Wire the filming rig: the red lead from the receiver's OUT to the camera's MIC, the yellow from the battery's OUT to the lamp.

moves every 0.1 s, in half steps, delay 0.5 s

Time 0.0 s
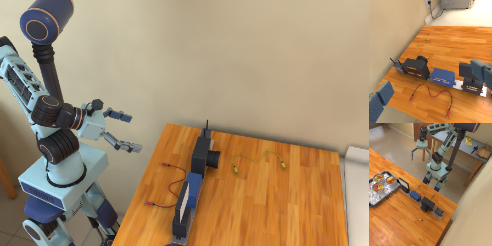C540 R461689470582552525530499405138e349648521

hold
B496499503
B485497511
B470494521
B456491531
B448489537
B443488540
B445488539
B449489537
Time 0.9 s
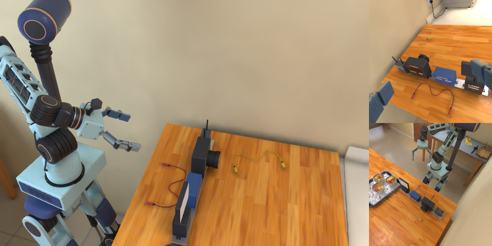C540 R458689472581552527532499405138e346648521

B459491530
B471494521
B487498510
hold
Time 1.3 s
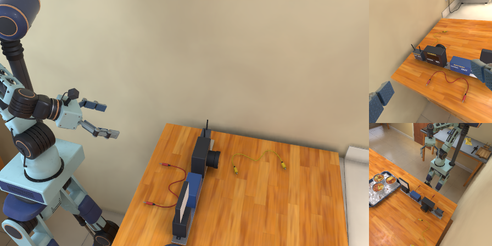C540 R437689487578552536542499409138e323648522

hold
hold
hold
hold
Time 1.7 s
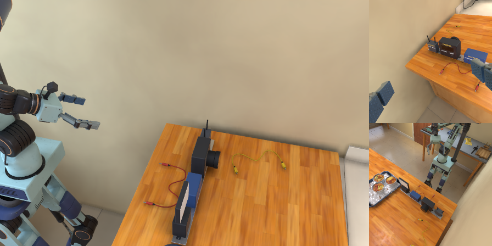C540 R421689495575552542549499413138e302648522

hold
R503504498496496497500
R505510497494492497493
R510516494492488493500
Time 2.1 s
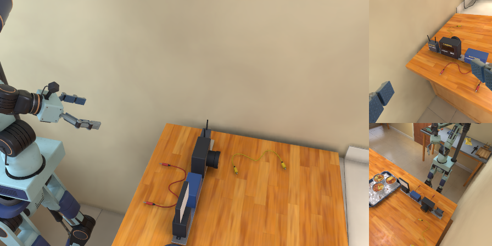C540 R422689495575552542549499413138e301648521

R514518492488482491488
R518522492484478488500
R522528490482476487491
R524532489481474486500
R524530486481472486489
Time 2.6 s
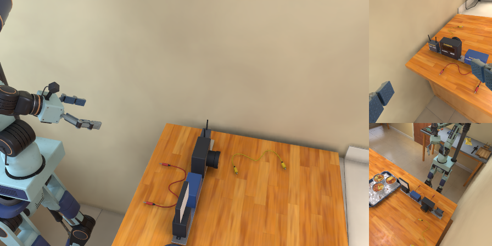C540 R422690495574552543552496415136e302647520

R526530485481472486500
R527532487481472486488
R527532487482472485500
R529532486482472485486
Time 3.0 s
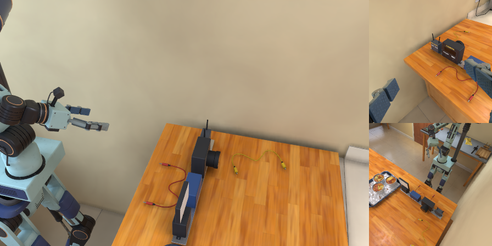C540 R426695493571551549564482425119e308643512

R532534484481472486500
R532536484482472487485
R532538484482470489500
R534538483482470489485
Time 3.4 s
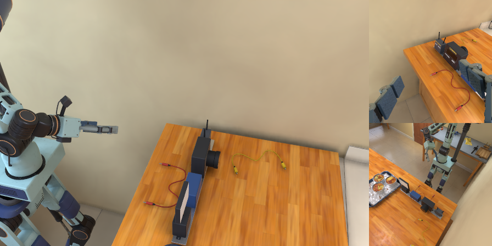C540 R433703490564551557576463447099e325636501

R533538481482470492500
R533540481481468495484
R534540483482468496500
R534542483481470499485
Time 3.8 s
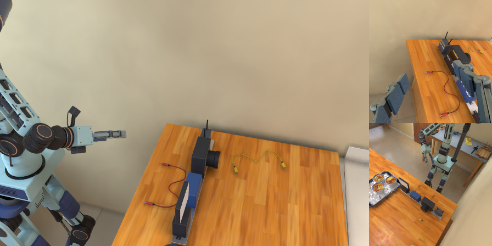C540 R439710487556554563581449471079e346634497

R531542482481470499500
R531542482480468502487
R530542483480468505500
R528542484480470505493
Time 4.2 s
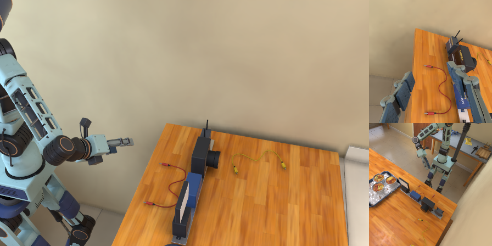C540 R447719483543560568582443499057e367637493

R526540485480470505500
R526542485480470505500
R524542486480470505500
R523542487478470505500
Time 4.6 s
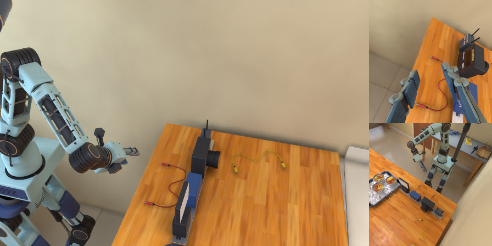C540 R454728479525570566579446527038e383643490

R522542486478472505500
R520544487479472507500
R520542487479472507500
R521542488478470505500
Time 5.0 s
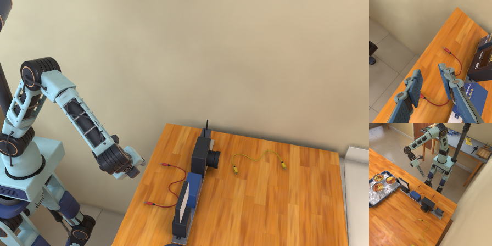C540 R459736476510579560573453550035e392648490

R518544488476470506500e540534526
R518544488476470506500
R518544488478472505500
R516540488480474505500
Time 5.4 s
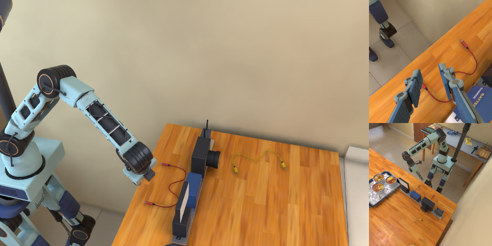C540 R464745473493588547562466571035e403656491

R511534491481478504500
R510528492486484503500
R508520493489488501500
R504514495492492502500
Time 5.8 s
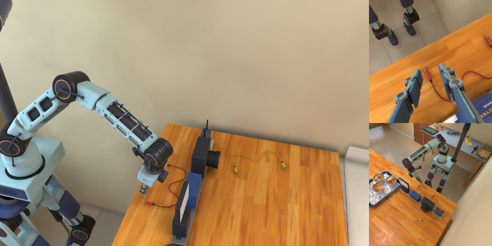C540 R468755471480594529545483588035e411663495

R502508499496496500500
hold
hold
hold
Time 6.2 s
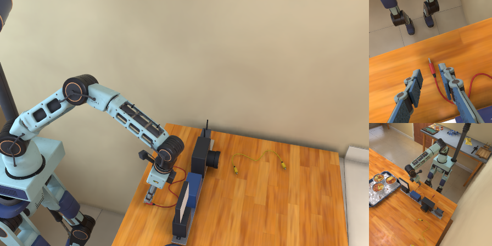C540 R472763468473596511529497596035e417669500

R497510504500500500496
R498524508500498500489
R499536510
R499540510
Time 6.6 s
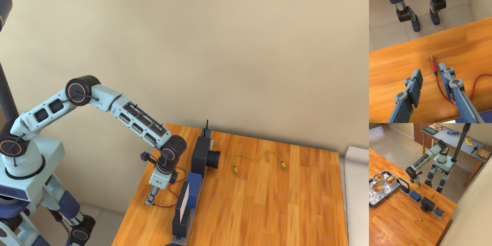C540 R472764468472596508526500597035e417670500

R495534507
R496524505
R498512501
R500504500500500500497
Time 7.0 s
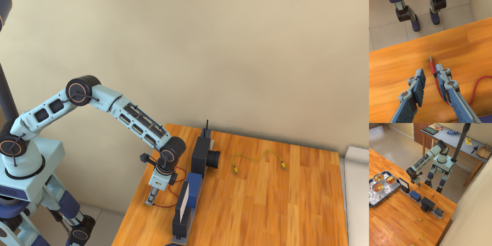C540 R472769469472596507525500597024e418671501

hold
R500500500500500500477
hold
hold
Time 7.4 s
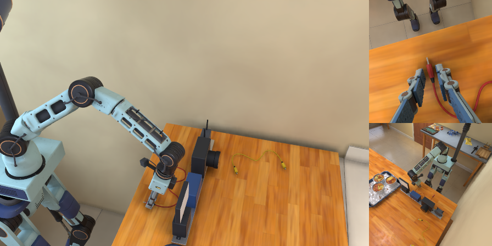C540 R471775470472596507525500597024e419672502

hold
hold
hold
R500494500
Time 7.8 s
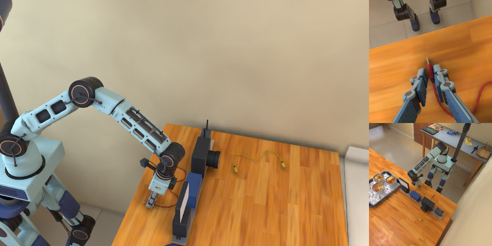C540 R471775470472596507525500597010e419672502

R500484500
R500474500
R500468500
R500468500
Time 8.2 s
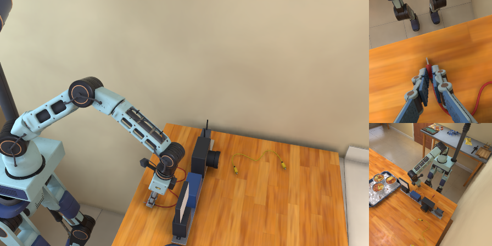C540 R471775470472596507525500597009e419672502

R500474500
R500484500
hold
hold
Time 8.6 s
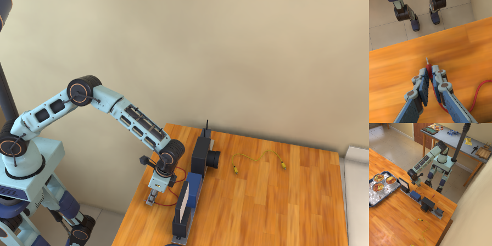C540 R471770470472596507525500597009e418670502

hold
hold
R501492506500494500500
R501484513501488502500
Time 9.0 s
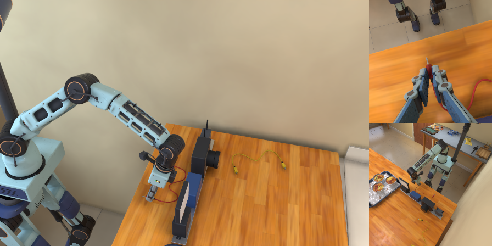C540 R471766470472596507525500597009e417669502

R498472522501484502500
R497464527499478503500e488486523
R496454534499472503500e484484529
R497448540500468504500
R497444543500464504500
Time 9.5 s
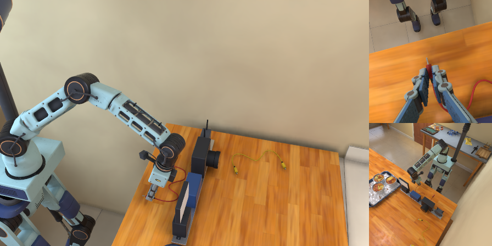C540 R471765471472596507522500598009e416669502

R497444543500464504500
R498442545500464504500
R499446544500464504500
R502452540500464504500
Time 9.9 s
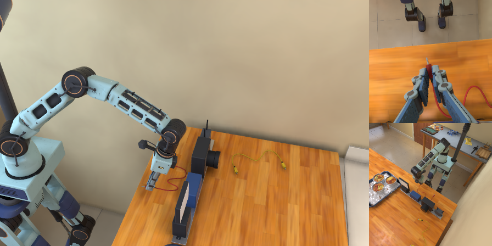C540 R471754479469595500501500600009e413665508

R504456537499462503500
R507460533499462503500
R509466532499464503500
R514474529499464503500
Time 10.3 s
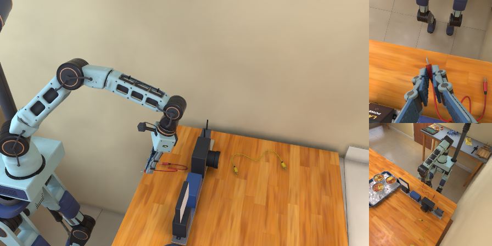C540 R470744487468594492477500597009e409661511

R517478527499464503500
R519484522499464503500
R521488521500464500500
R524492519500464500500
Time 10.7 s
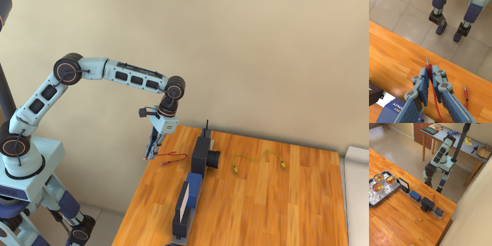C540 R471734495469594482450500587009e406659515

R525496516500462500500
R527500515498462501500
R527498515498464501500
R527498515500464500500
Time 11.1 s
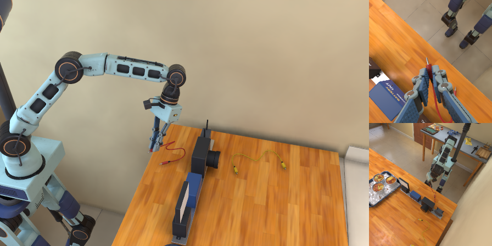C540 R475730501474593474429500570009e405659518

R527498515500464500500e494500515
R527496515499462498500
R528498517499462498500
R526498518500464500500
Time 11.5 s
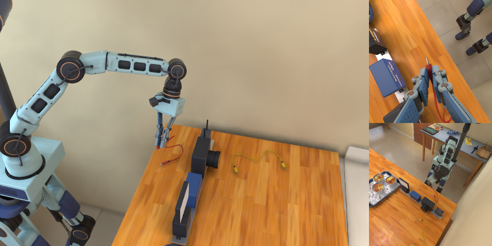C540 R480729504482592467412500547009e405660520

R525500516500464500500
R522504520499464498500
R522506522499464498500
R520512528500462500500
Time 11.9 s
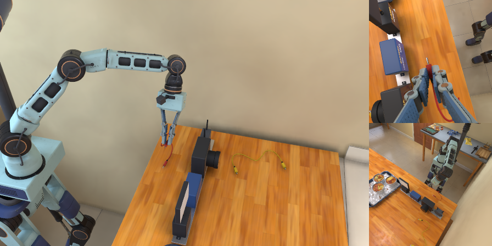C540 R486728508492592462402500521009e405660523

R518516531502462499500
R515520535502464499500
R513524539503464501500
R513532543503462501500
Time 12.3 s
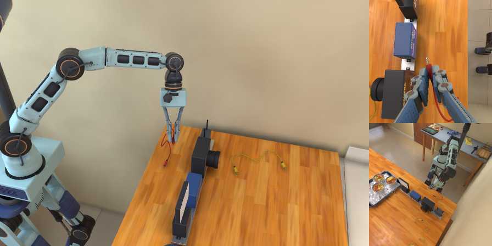C540 R491729512503592461400500493009e404659524

R509534545503462501500
R507536549505464502500
R505540550505464502500
R504544553504464503500
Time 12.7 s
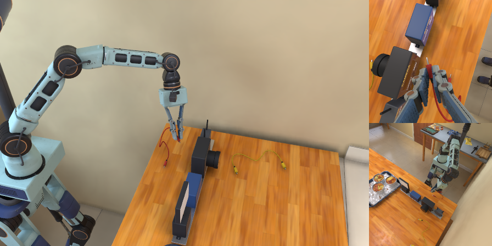C540 R495732519513592463406500466009e401657524

R502544554504464503500
R503544555504462503500
R504542553504462503500
R504544553504464503500
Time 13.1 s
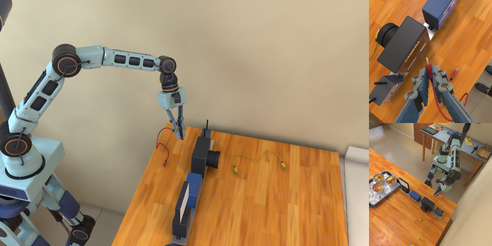C540 R497740530521593470419500441009e400657525

R504544553504464503500
R503542551504464503500
R506540547504466503500
R513536536502474503500
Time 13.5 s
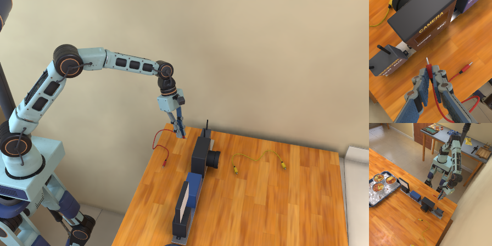C540 R498750541527594479439499421009e401657525

R523530524501480502500e523526508
R527520512503488501500
R523510501
R512504498
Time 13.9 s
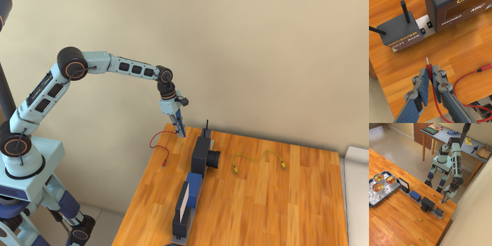C540 R499760554529595489465500406009e405661526

R503502498499500498500
hold
hold
hold
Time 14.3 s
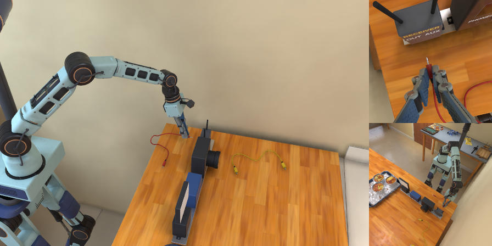C540 R504765557529596492474500403009e410667527

hold
hold
R503498501
hold
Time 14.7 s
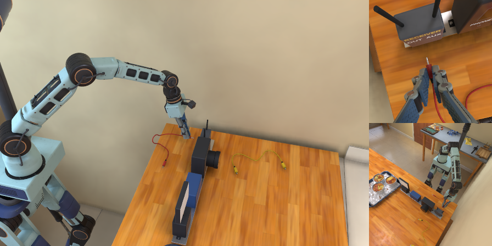C540 R505765557529595492474500403009e410667527

R500500500
hold
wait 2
R514500501500498500500
R526500501
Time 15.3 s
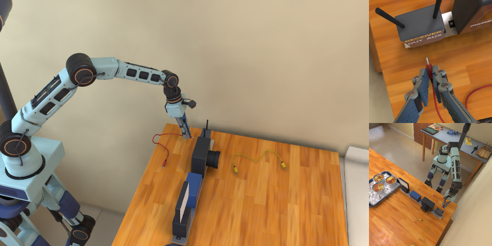C540 R505765557529595492474500403009e410667527

R529500502
R525500504501498497500
R518498504
R514498501
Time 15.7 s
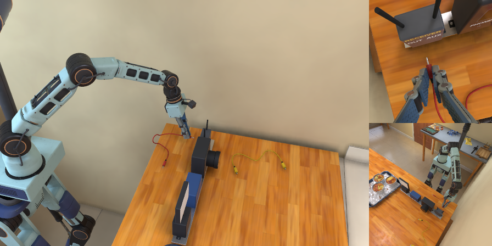C540 R505765557529595492474500403009e410667527

R512498500
R511500499
R508502498
R510500497
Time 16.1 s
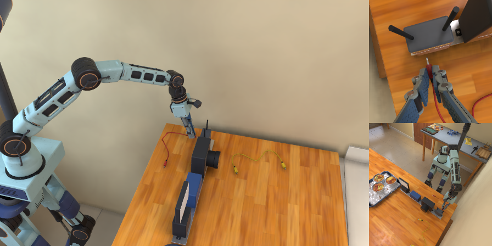C540 R511765557530595493476500403009e414671527

R516498496
R519496496
R522498495
R522498495
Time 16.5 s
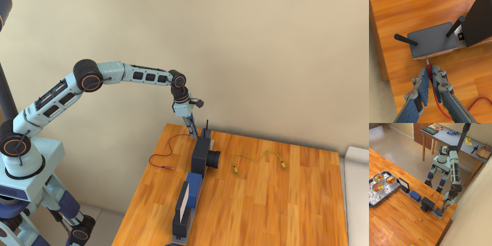C540 R513765557530595493476500403009e415673527

R525498495
R527498494
R527498494
R520498495
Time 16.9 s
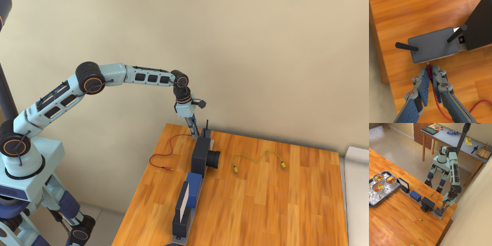C540 R515765557529596493476500403009e417676527

R512496498
R506496499
R502496499
R498496501
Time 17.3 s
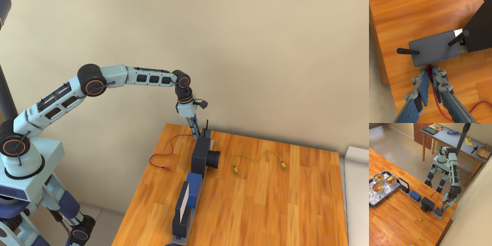C540 R516765556528596493475500403009e418678527

hold
R498496501
hold
hold
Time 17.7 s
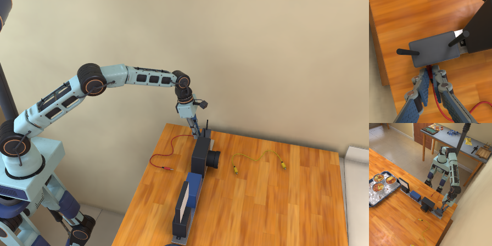C540 R516765556529595493476500403009e418677527

R498496501500500500514
hold
hold
hold
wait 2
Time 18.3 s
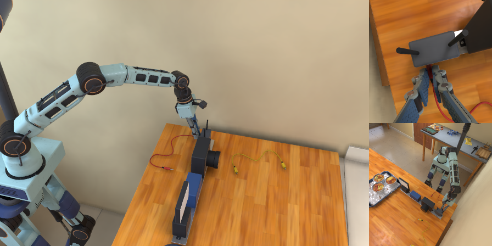C540 R516765556530595493476500403009e417676527

R497488499500500500507
R493474499500500500511
R485458497499500498500
R476452490498500497500
R461450471499502494500
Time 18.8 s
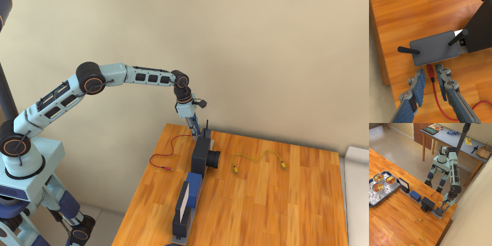C540 R516764557530595493476500403023e417676527

R448458451497502490500
R435468438496502489500
R429478434496502489500
R429490430495502487500
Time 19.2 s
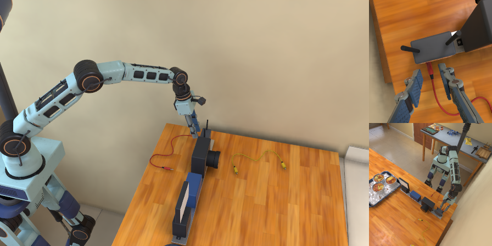C540 R514759556531595492476500403034e415672526

R429500430495502487500
R428514433496502489500
R432524435496504489500
R439536440496504489500
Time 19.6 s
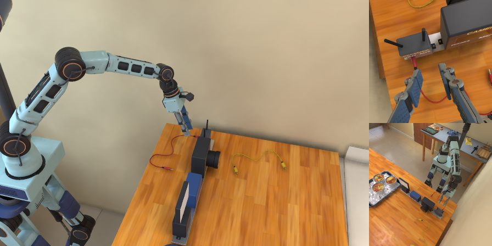C540 R504750547538592491475500403034e401656521

R448544449494502490500e466490517
R465548462496502493500e489500529
R482546476498502497500e506508531
R495538487e515512526
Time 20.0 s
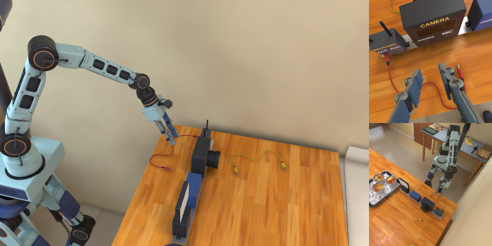C540 R488750532548587488474501404034e384644516

R502528495e515512519
Re510506510
hold
R500500500
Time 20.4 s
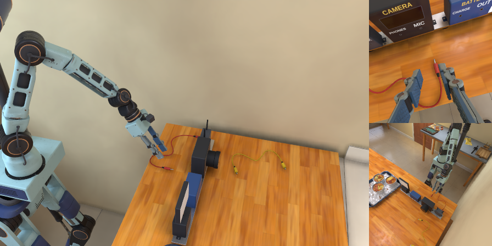C540 R477759521555582485472501404034e376641518

hold
hold
hold
R505510497500498500496
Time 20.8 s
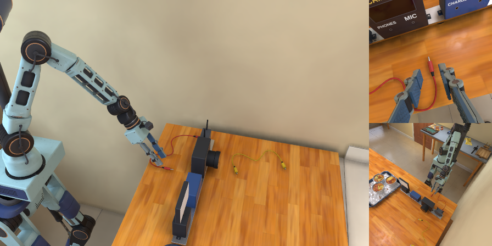C540 R477765519555582484472500404034e379643523

R511520496500498500489
R518530495
R519534496
R516530496
R510520497499498498500
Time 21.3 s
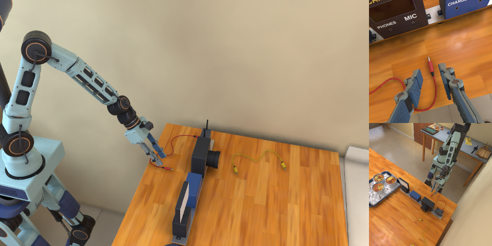C540 R477766519555582484472500404032e380644523

R503508498
hold
hold
R500500500500500500476
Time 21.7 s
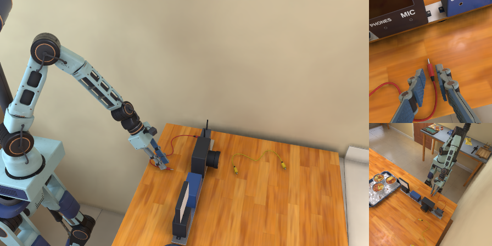C540 R481772518555582484473500404023e384647527

hold
hold
hold
hold
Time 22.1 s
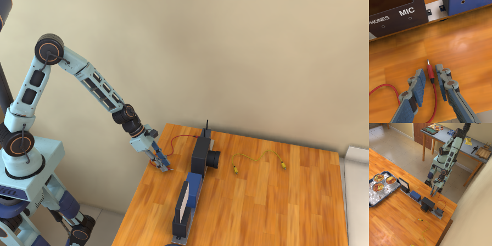C540 R482774518555582485473500404023e386649531

hold
R500498500
R500490500
R500480500
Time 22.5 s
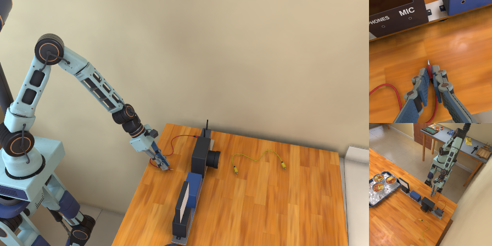C540 R482774518555582485473500404010e386649531

R500470500
R500466500
R500472500
R501480502
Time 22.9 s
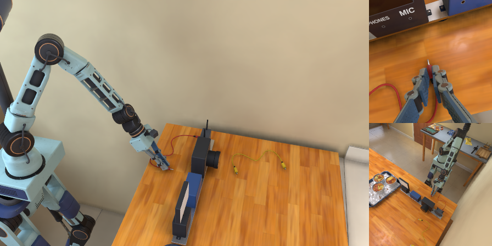C540 R481773518555582485473500404009e386649531

R501490502
hold
R500500500
hold
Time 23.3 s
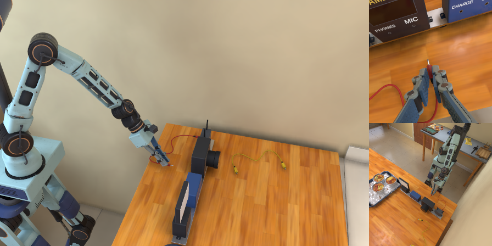C540 R481767518555582484473500404009e383646524

R503500501
R512498500
R524496498
R537494497
R549492498501498502500
R550496495
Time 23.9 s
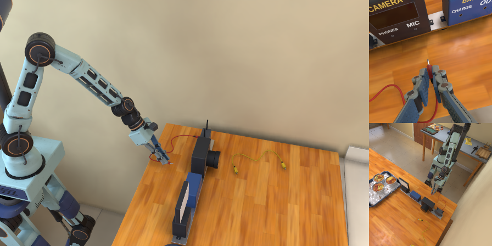C540 R482765518555582484473500404009e382644521

R546502493502498499500
R536504494
R523504496
R512500498
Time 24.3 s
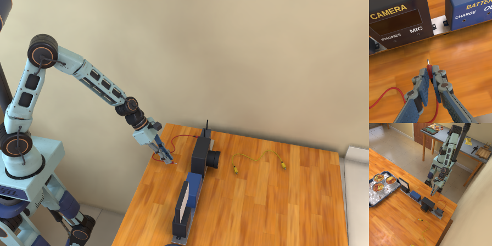C540 R486764518555582484473500404009e385646520

R504500500
hold
hold
R505500497
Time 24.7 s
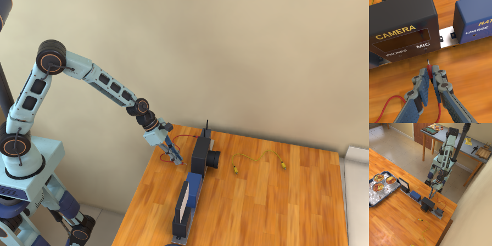C540 R496764516555582485474500403009e392649516

R510500497
R512500498
R514500497
R512500498
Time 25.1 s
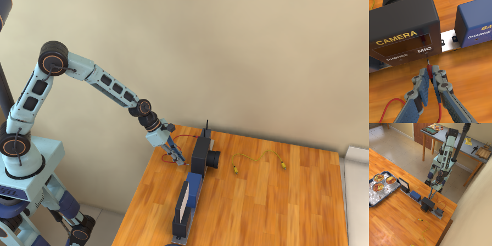C540 R498764516555582486474500403009e393649516

R510500497
R508500498
R508500498
R512500498
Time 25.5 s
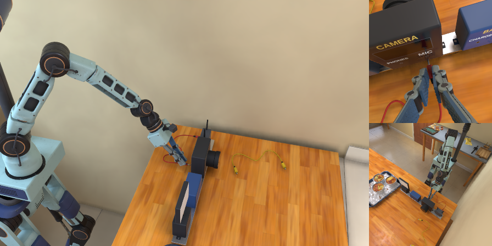C540 R500764516555582486474500403009e395650515

R518500495
R522500495
R522498495
R524498494
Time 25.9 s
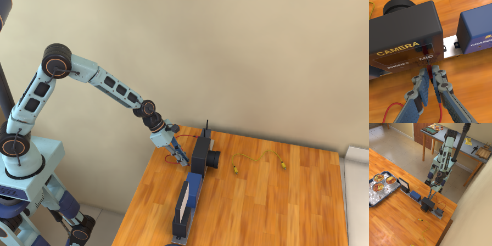C540 R502764515555582486474500403009e396651514

R524498494
R519498496
R517498497
R512498498
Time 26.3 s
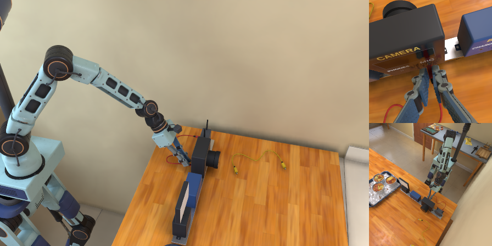C540 R504764515554583485474500403009e398652513

R506498499
R500498500
R498500501
R498500501
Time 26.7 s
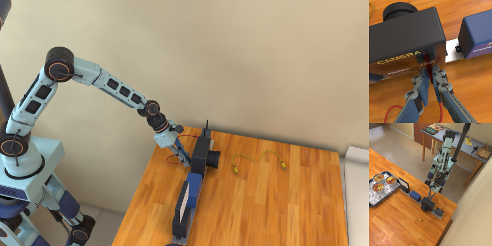C540 R505764514553583486474500403009e399653512

hold
hold
hold
R498500501500500500514
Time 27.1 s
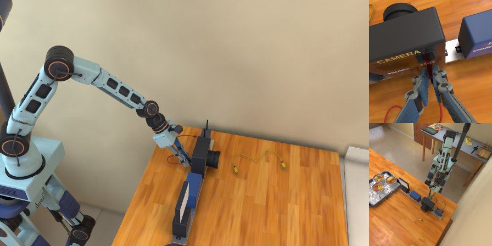C540 R505764514555582486474500403009e398652513

hold
hold
hold
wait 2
R494488501500500500507
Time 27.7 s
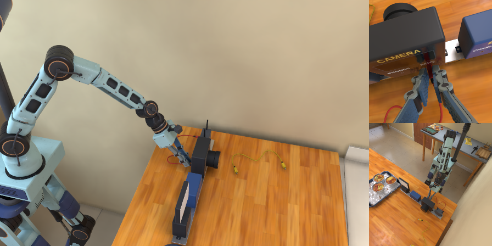C540 R504764514555582486474500403014e398652513

R488474502500500500511
R483456503500502500500
R483444498
R485428490500506500500
R487418477500512500500
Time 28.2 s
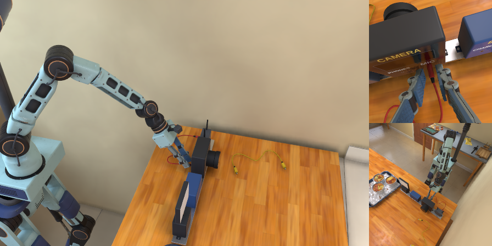C540 R504764514555582486474500403023e398652513

R493414463500518500500
R499422445498522501500
R507440430498524501500
R510458415500526500500
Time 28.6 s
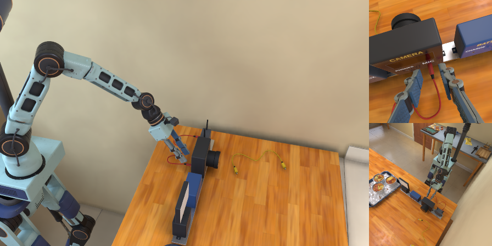C540 R501754514555582485473500404034e392648511

R514472410500526500500
R515482412500526500500
R513490429500522500500
R512492443498516501500
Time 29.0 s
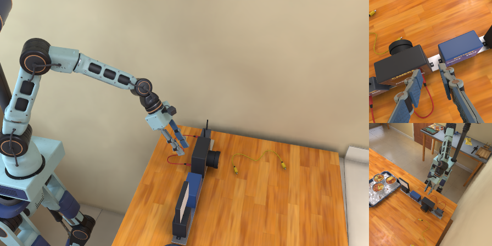C540 R499734502552582476458500409034e383643506

R506494458497512499500
R504498470499508498500
R503498485
hold
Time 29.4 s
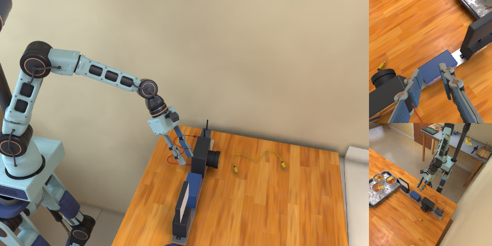C540 R502730484546582467442501419034e387644503

hold
hold
B501501500
B502505500
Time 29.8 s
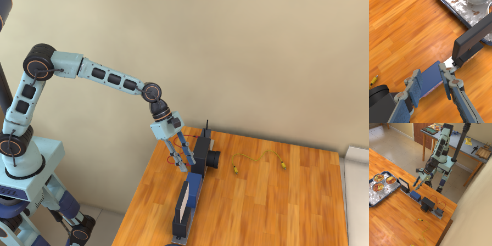C540 R503729478545582464437500423034e388645502

B504510500
B506514499
B507519499
B509523500
B510527500
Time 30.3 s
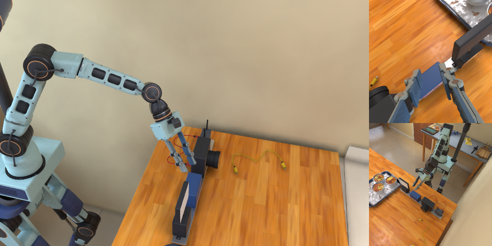C540 R504729477545582464437500423034e389645502

B512531499
B512533499
B513535499
B514536499
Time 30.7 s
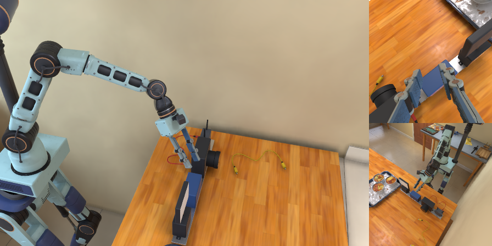C540 R509729484545582464437500423034e394645510

B514537499
B514536500
B514536500
B513534499
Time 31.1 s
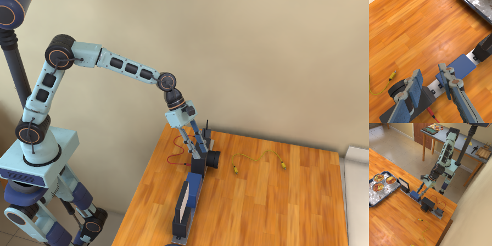C540 R516729495545582464437500423034e400645519

B512532499
B511529499
B510526499
B508522500
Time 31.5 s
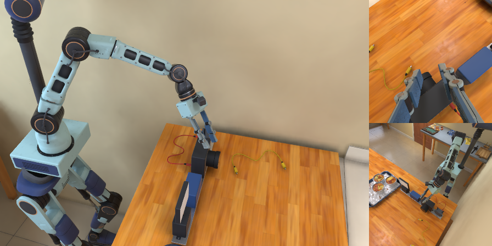C540 R527729510545582464436500423034e413645536

B507518500
B505514500
B503509500
hold
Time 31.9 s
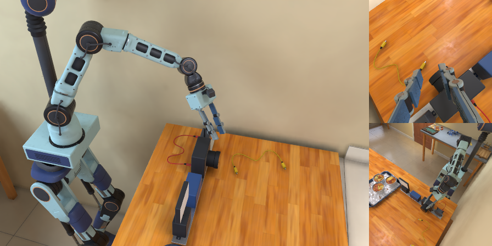C540 R535729520544582463436500423034e419645545

hold
hold
hold
hold
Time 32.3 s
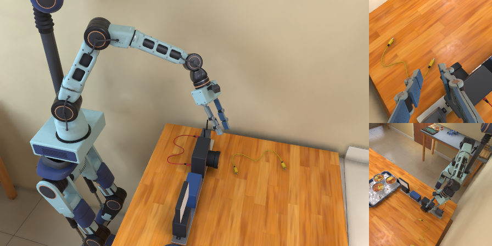C540 R539729527544582463436500423034e425645553

R505506497500506500500
R511512496500510500500
R520522495501516502500
R526528493501522502500
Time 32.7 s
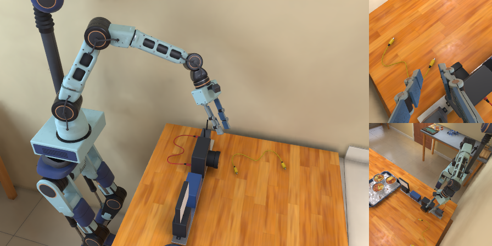C540 R539729527544582463436500423034e424645553

R533536489501528502500
R537540488501534502500
R540544489503536501500
R539546487503536501500
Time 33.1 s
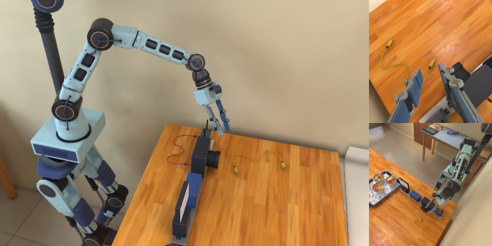C540 R541731526542582461432500427034e427646553

R536548487503536501500
R531550490503536501500
R521552493503536501500
R510554494500532500500
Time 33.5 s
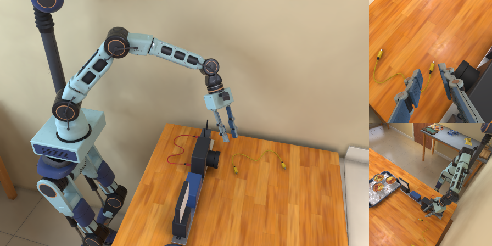C540 R548739524531583454417500444034e440656556

R504556495500524500500
R502556495502516499500
R502544492502510499500
R501530493
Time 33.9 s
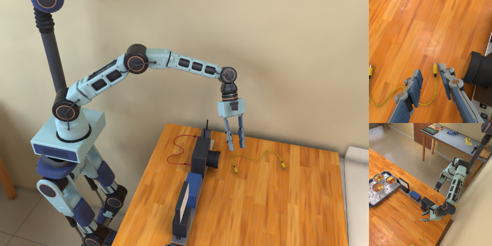C540 R556751521514585450404500472034e459678557

R501514497
hold
R500500500
hold
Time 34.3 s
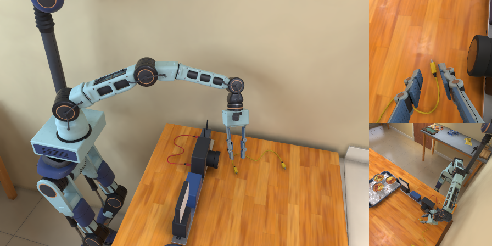C540 R556762520507586449401500486034e464687557

hold
hold
hold
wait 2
R498510497500500500497
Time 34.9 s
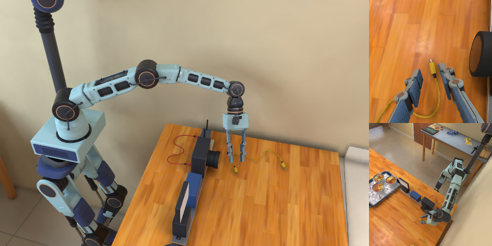C540 R556764520507586449401500486034e465690556

R496522493500500500492
R496532489
R498536488
R500530491
R501522493
hold
R500504500
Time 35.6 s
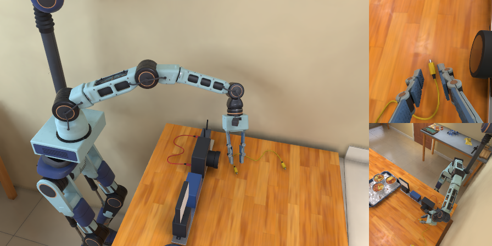C540 R556767519507586449401500486026e465690556

hold
R500500500500500500474
hold
hold
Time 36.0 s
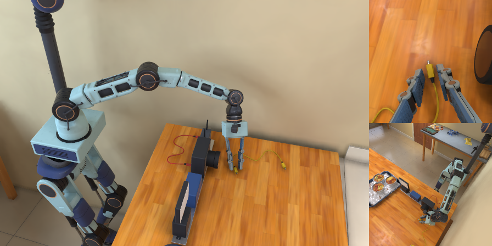C540 R556773517507586449401500486026e466692555

hold
hold
hold
R500494500
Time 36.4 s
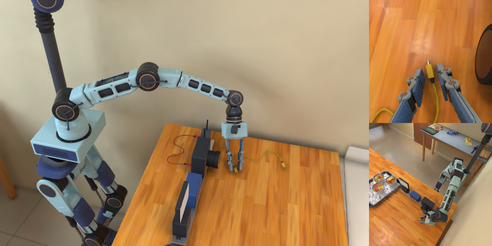C540 R556774517507586449401500486025e466692555

R500484500
R501474502
R501468502
R500468500
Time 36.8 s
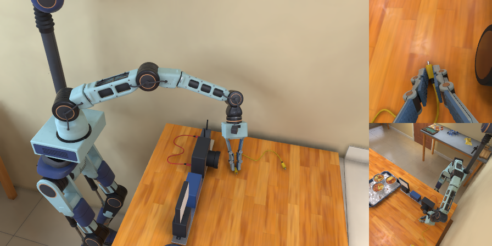C540 R556773517507586449401500486012e466692555

R499474498
R500484500
R500494500
hold
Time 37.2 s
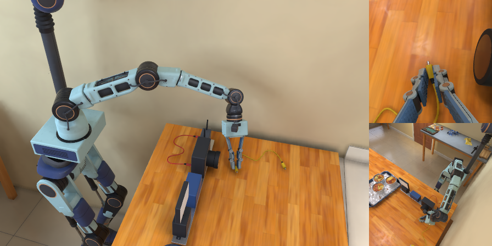C540 R556770517507586449401500486012e465691555

hold
hold
R501488493497496499500
R503472485497494499500
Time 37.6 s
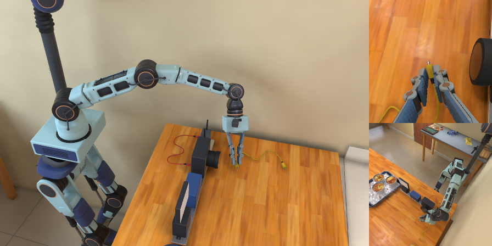C540 R556765517507586449401500486012e464689555

R505456476497490499500
R507444467497488499500
R508430457497484499500
R511418450496480500500
R512410448495480498500
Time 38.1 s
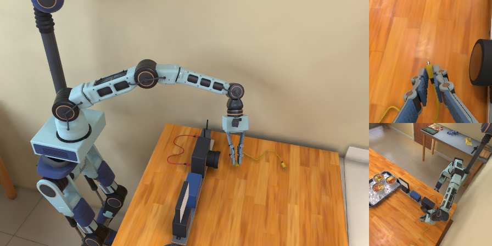C540 R556764516508585448401500485012e464688555

R512410448494480497500
R511408446494480497500
R509408447494480497500
R505412451494482497500
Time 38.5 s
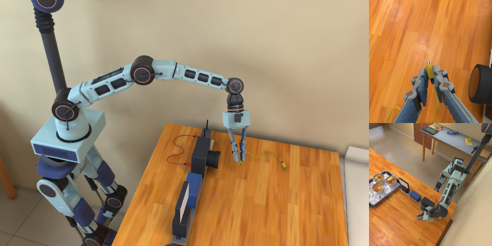C540 R557752509513584448403500476012e461682552

R499412457494484497500
R493416463495486496500
R489418465495488496500
R483424470494492497500
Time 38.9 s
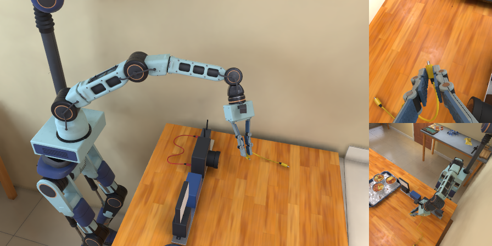C540 R560732498522582447408500461012e457675546

R482426476495494498500
R477428479495496498500
R475434480495498496500
R472436483495498496500
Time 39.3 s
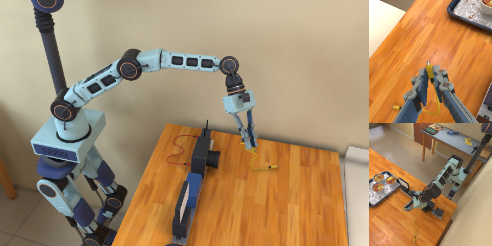C540 R559713488531579447413500450012e452669541

R470440487495500498500
R469444490495502498500
R470446492496502497500
R468446493496502497500
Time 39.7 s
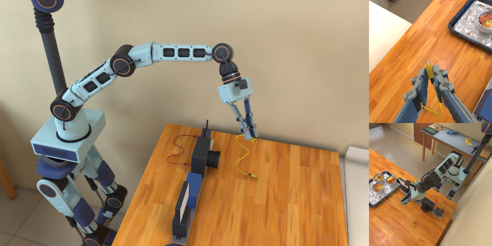C540 R555696482535576445416500446012e447664539

R468448493496502497500
R468448493496502497500
R468448493496502497500
R468448493495502498500
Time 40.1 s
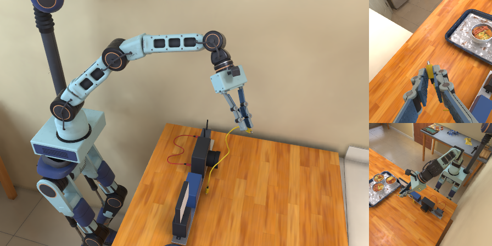C540 R549683479537573443416500445012e441658539

R468450493495502498500
R469448494496502497500
R468448493496502497500
R468448493495502498500
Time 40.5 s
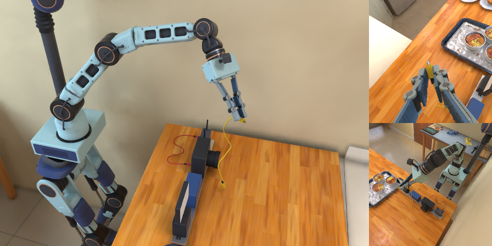C540 R542672477538570440416500446012e435653540

R467448493494502497500
R464448493496504497500
R460448490496504497500
R458450487497504499500
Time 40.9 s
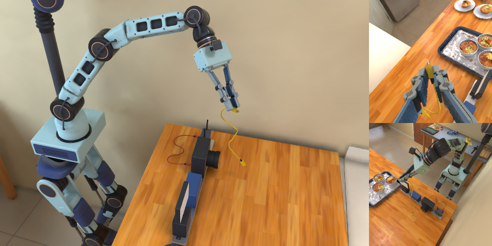C540 R535660476539568437415500448012e431650540

R450450484497504499500
R442456482500506500500
R434464477503510501500
R428480474505512502500
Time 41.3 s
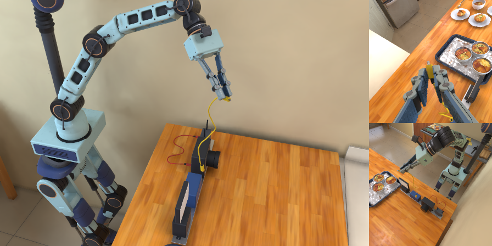C540 R527649474539565434414500449012e426647541

R421496469507512505500
R415516467511514508500
R417536466516516507500
R422552463515516506500
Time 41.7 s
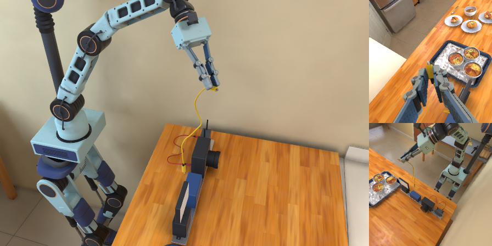C540 R514637471537564432412500453012e421644540

R427558463512512505500
R434566464509510504500
R441570464508508502500
R449576462505506502500
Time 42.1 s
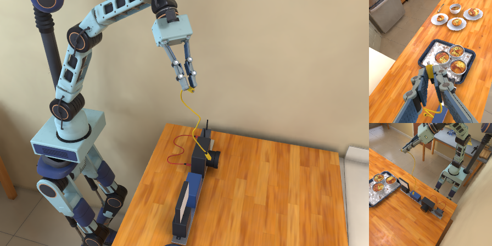C540 R497638464528569433408500462012e411640540

R453578462
R459582463498502501500
R464582465497500499500
R467584466496500497500
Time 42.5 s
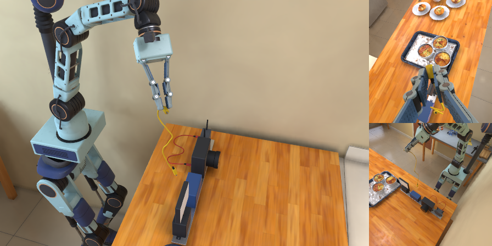C540 R482652455520575437405500470012e400637542

R468586463495498498500
R471584464495498498500
R471584464495498498500
R473584465495498498500
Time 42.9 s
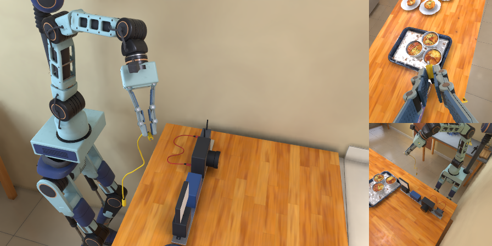C540 R473667448518576437404500472012e393635544

R472586465494498497500
R472588465494496497500
R476584470494494497500
R482584476493492499500
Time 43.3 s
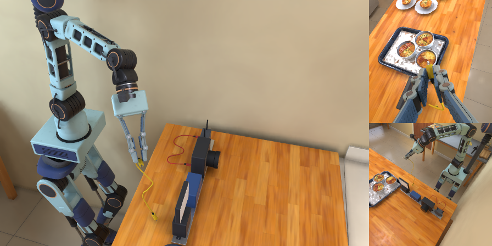C540 R467685440520573435404500471012e389635546

R490586483492486498500
R503578496491478496500
R514568513491470496500
R526550531493466495500
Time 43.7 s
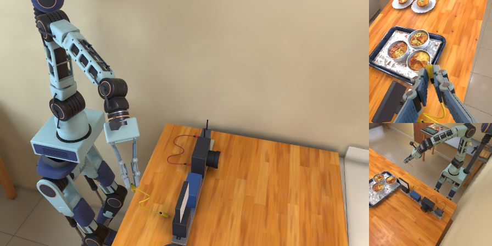C540 R461704432523569432405500469012e389635544

R538536543495464496500
R542522547495464496500
R543516549495462496500
R544514554497462495500
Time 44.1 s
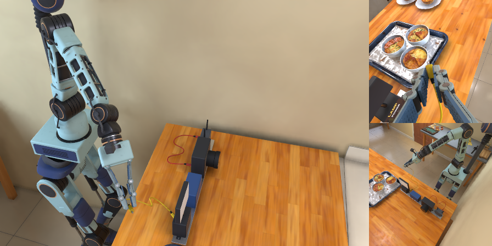C540 R459723428531565431409500459012e393636540

R544516558498462497500
R543522561500462500500
R542532566505464504500
R536544569508466510500
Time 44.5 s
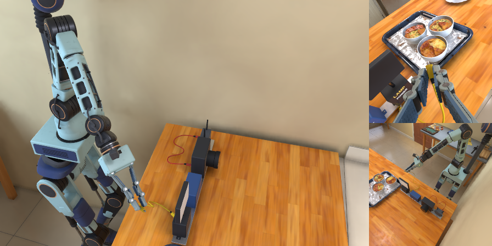C540 R466731435551560438423500436012e395636540

R531554572509470516500e516506484
R521562571511476524500
R511568565512480530500
R509568561513484532500
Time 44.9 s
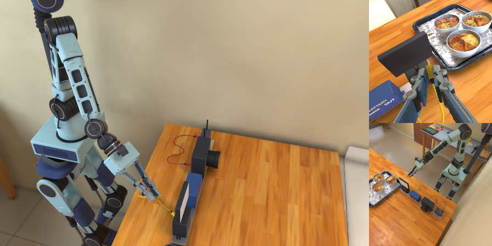C540 R476735448567558454444499417012e396637538

R508564555510488531500
R513556543507490526500
R520544528504494519500
R523530512502496512500
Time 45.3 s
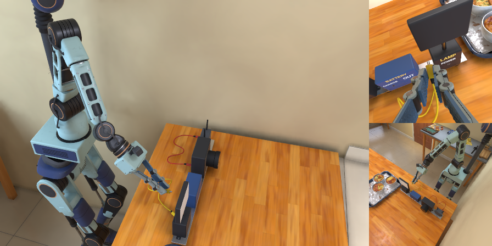C540 R483748465566571476466500406012e402638535

R524514502
R513504499
hold
R500498500
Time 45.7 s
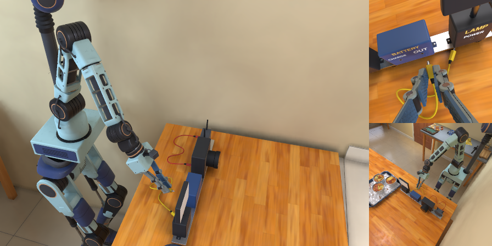C540 R485761476552584486474500403012e411641534

hold
R502500499
R507500496
R510502492
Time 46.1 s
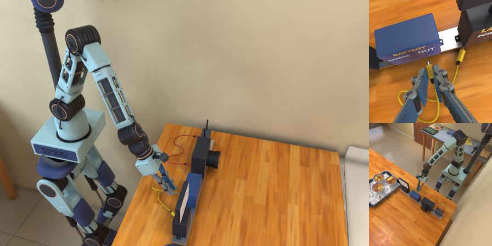C540 R489764477549586487475500403012e414643534

R514502492
R514500492
R511500496
R510500497
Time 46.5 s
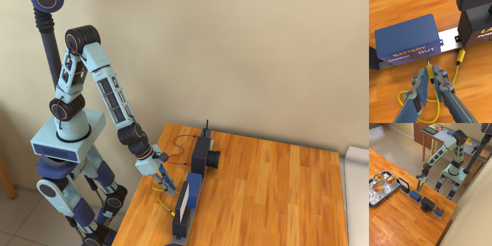C540 R489764477549586487475500403012e414642534

R508500498
R510498497
R511498496
R516498496
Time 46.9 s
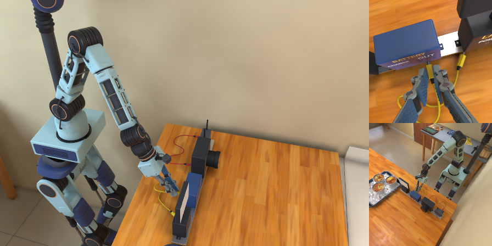C540 R492764475549586487475500403012e417644533

R518498495
R519498494
R521498493
R526498493
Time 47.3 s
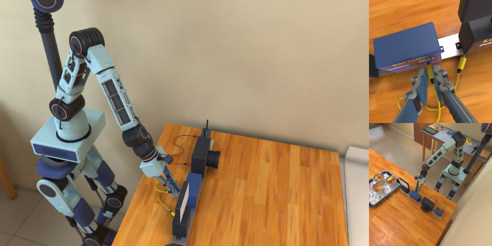C540 R493764475549586487475500403012e418644533

hold
hold
R511496496
R505498497
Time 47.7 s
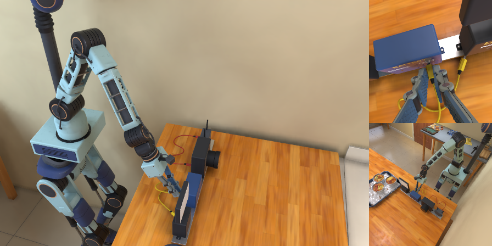C540 R494764475548587488475500403012e420645533

R502498499
R498498501501500497500
hold
hold
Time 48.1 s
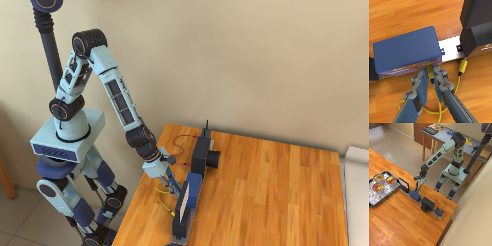C540 R495765474547587488475500403012e420645533

R498496501500500500513
hold
hold
hold
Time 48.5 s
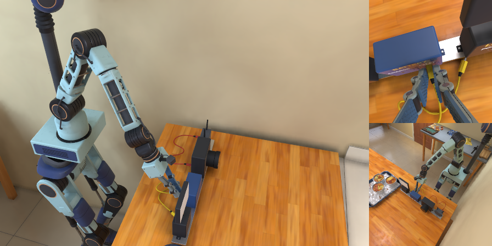C540 R495765474549586488475500403012e419645532

R500502500
hold
hold
hold
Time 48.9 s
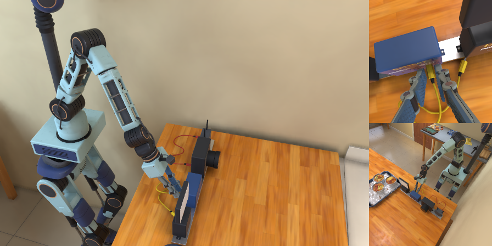C540 R495764474549586488475500403025e419645533

R497492502498500497500
R494480501497500490500
R489468501497500486500
R485464502495502482500
R481470499496510484500
R478480494496520489500
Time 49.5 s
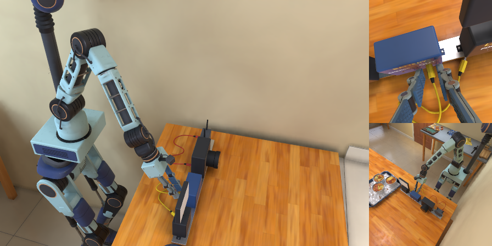C540 R495764474549586488475500403025e419645532

R480494493498524492500
R481502490497526495500
R483506486498526497500
R488508486498526497500
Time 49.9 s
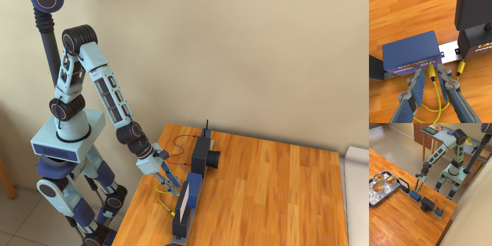C540 R492758475558580484473500404025e408640534

R490510483498526497500
R491510480498526497500
R495512475495524496500
R501514472495522496500
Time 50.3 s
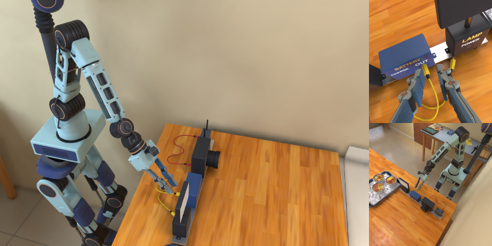C540 R488756473559576471456500410025e405639536

R505520472495520496500
R504528475495516496500
R506528483
R504522491
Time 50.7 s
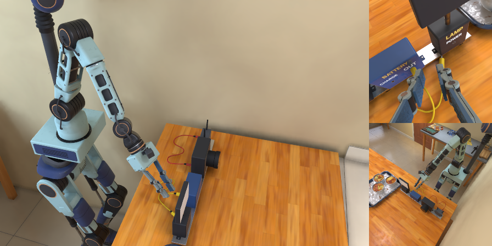C540 R485758469554574460440501420025e411640540

R501512497
hold
hold
hold
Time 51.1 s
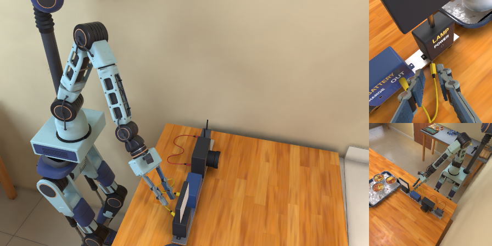C540 R486763464551571452431500428025e421644543

R504510495
R508520493
R513528490500502500500
R515530489500502500497
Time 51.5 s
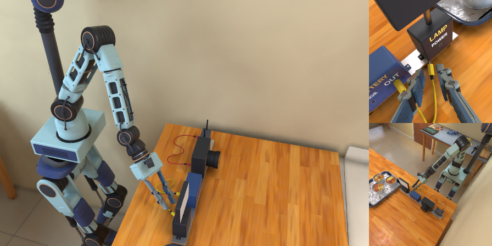C540 R487766463551571451431500428025e425646543

R510526490
R507518492
R504508495
hold
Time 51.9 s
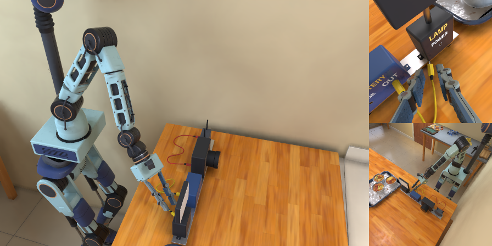C540 R488769462551571451431500428025e430649542

hold
R498500501500500500477
hold
hold
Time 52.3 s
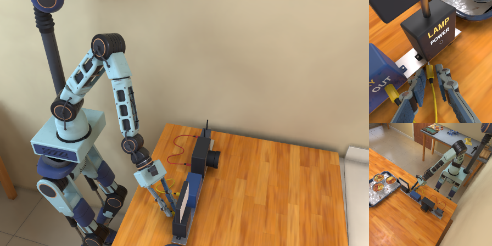C540 R490773460551571451430500429022e434652540

hold
hold
hold
hold
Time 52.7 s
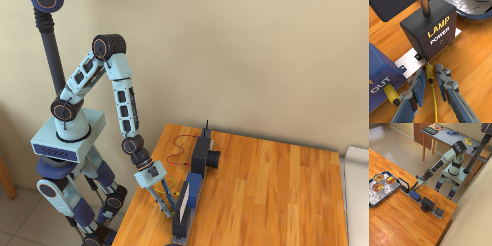C540 R490774460551571451430500429020e434652540

hold
R489498501
R477496504500498500500
R475492500500492500500
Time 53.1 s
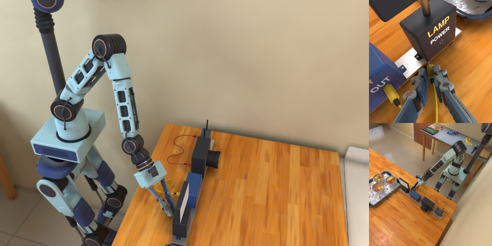C540 R490774460551571451430500429012e434652540

R480490493501484502500
R483486486504474503500
R481480483504468503500
R481476478504466503500
R483478478504464503500
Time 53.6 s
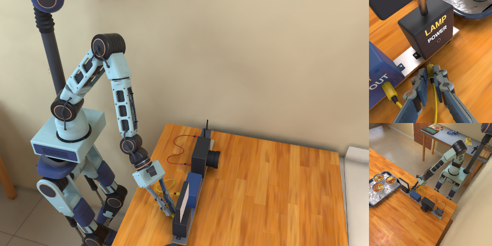C540 R487773460551571451431500428012e432651539

R492482473504464503500
R499486469502466503500
R501490469503470505500
R502494476502476503500
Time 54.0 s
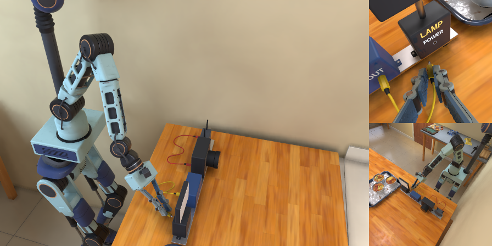C540 R484770458557572461444500417012e424648531

R502494483501484502500
R502496487499490503500
hold
R502500499500498500500
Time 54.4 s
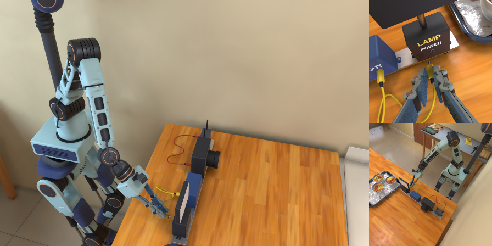C540 R481766452563574478467500406012e417648521

hold
hold
R503500498
R508500498
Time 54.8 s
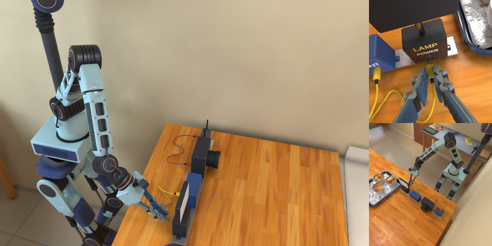C540 R482765447563576487480500402012e419650516

R510500497
R510500497
R510500497
R508500498
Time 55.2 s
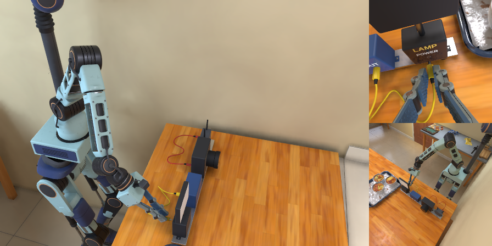C540 R482765447564576488481500402012e419651516

R508500498
R510500497
R511500496499500498500
R514500497
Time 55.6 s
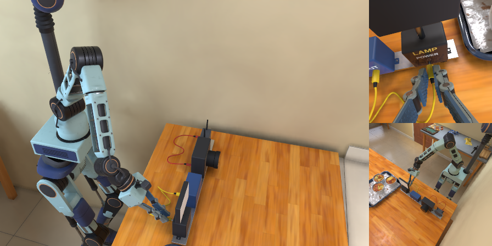C540 R484765447564576488481500402012e420651516

R518500495
R519498494
R522498495
R525500495
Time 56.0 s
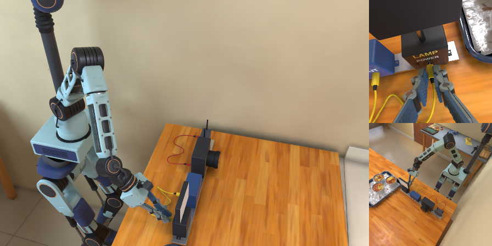C540 R485765446563577488481500402012e421652516

hold
hold
R512500498
R507500501
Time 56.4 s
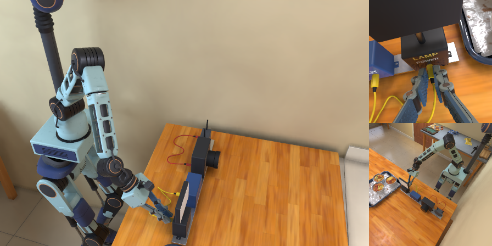C540 R486765446563577488481500402012e421652516

R501500502
R499500503
R497500504
hold
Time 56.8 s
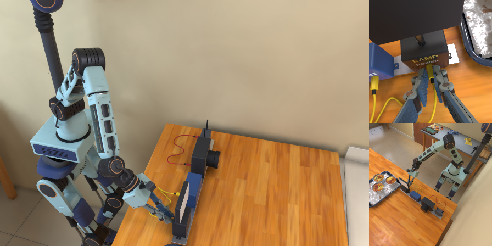C540 R487765446563577488481500402012e422652516

hold
R499500503501498502514
hold
hold
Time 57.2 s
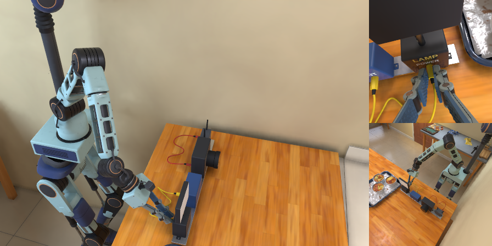C540 R487765446564576487480500402012e421652516

hold
hold
R497500499
hold
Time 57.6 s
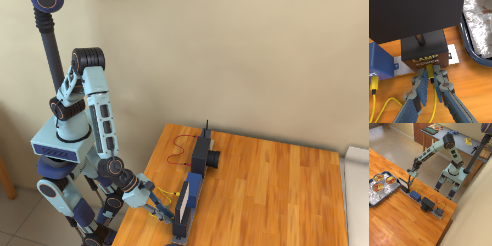C540 R487765446564576487481500402014e421652516

hold
hold
R494488501500500500504
R488474502500500500514
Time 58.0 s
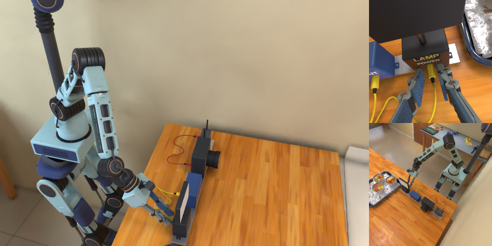C540 R486765446563576488481500402026e421652516

R478460505
R470450508500500500526
R458442512
R453440515502500499536
R455446514
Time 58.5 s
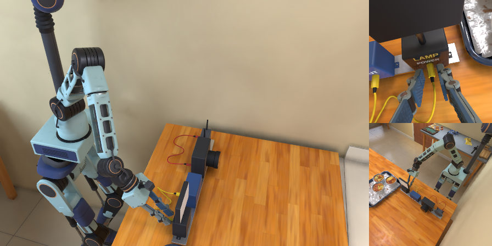C540 R486764446563576488481500402029e420651516

R462456510500500500518
R473470508
R483480507
R492490502
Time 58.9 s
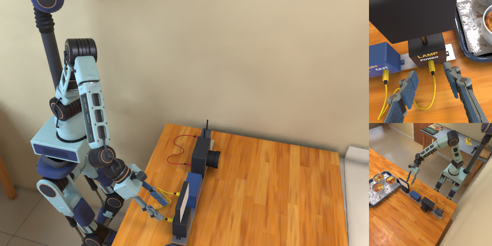C540 R477752448564576487481500402065e410644524

hold
hold
hold
hold
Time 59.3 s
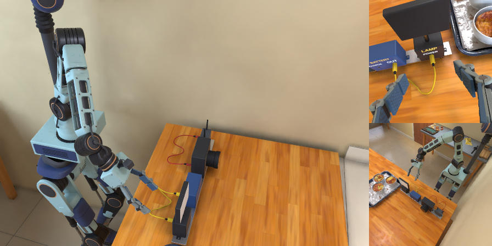C540 R470743450564576487480500402089e404640529

hold
hold
hold
hold
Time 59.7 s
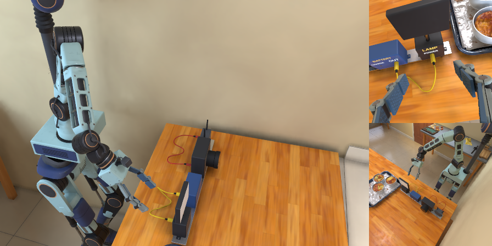C540 R469742450564576487480500402089e404640529

hold
hold
hold
hold
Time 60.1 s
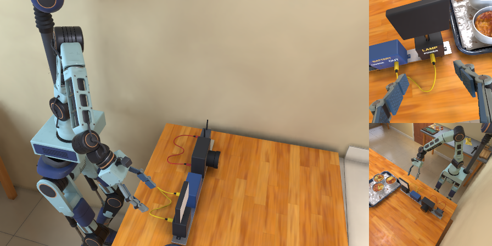C540 R469742450564576487480500402089e404640529

hold
hold
hold
hold
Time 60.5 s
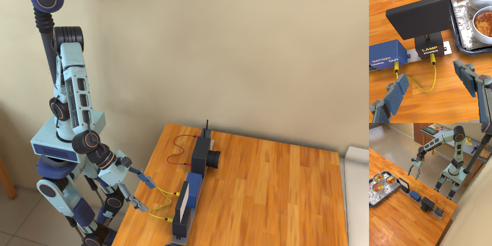C540 R469742450564576487480500402089e404640529

done
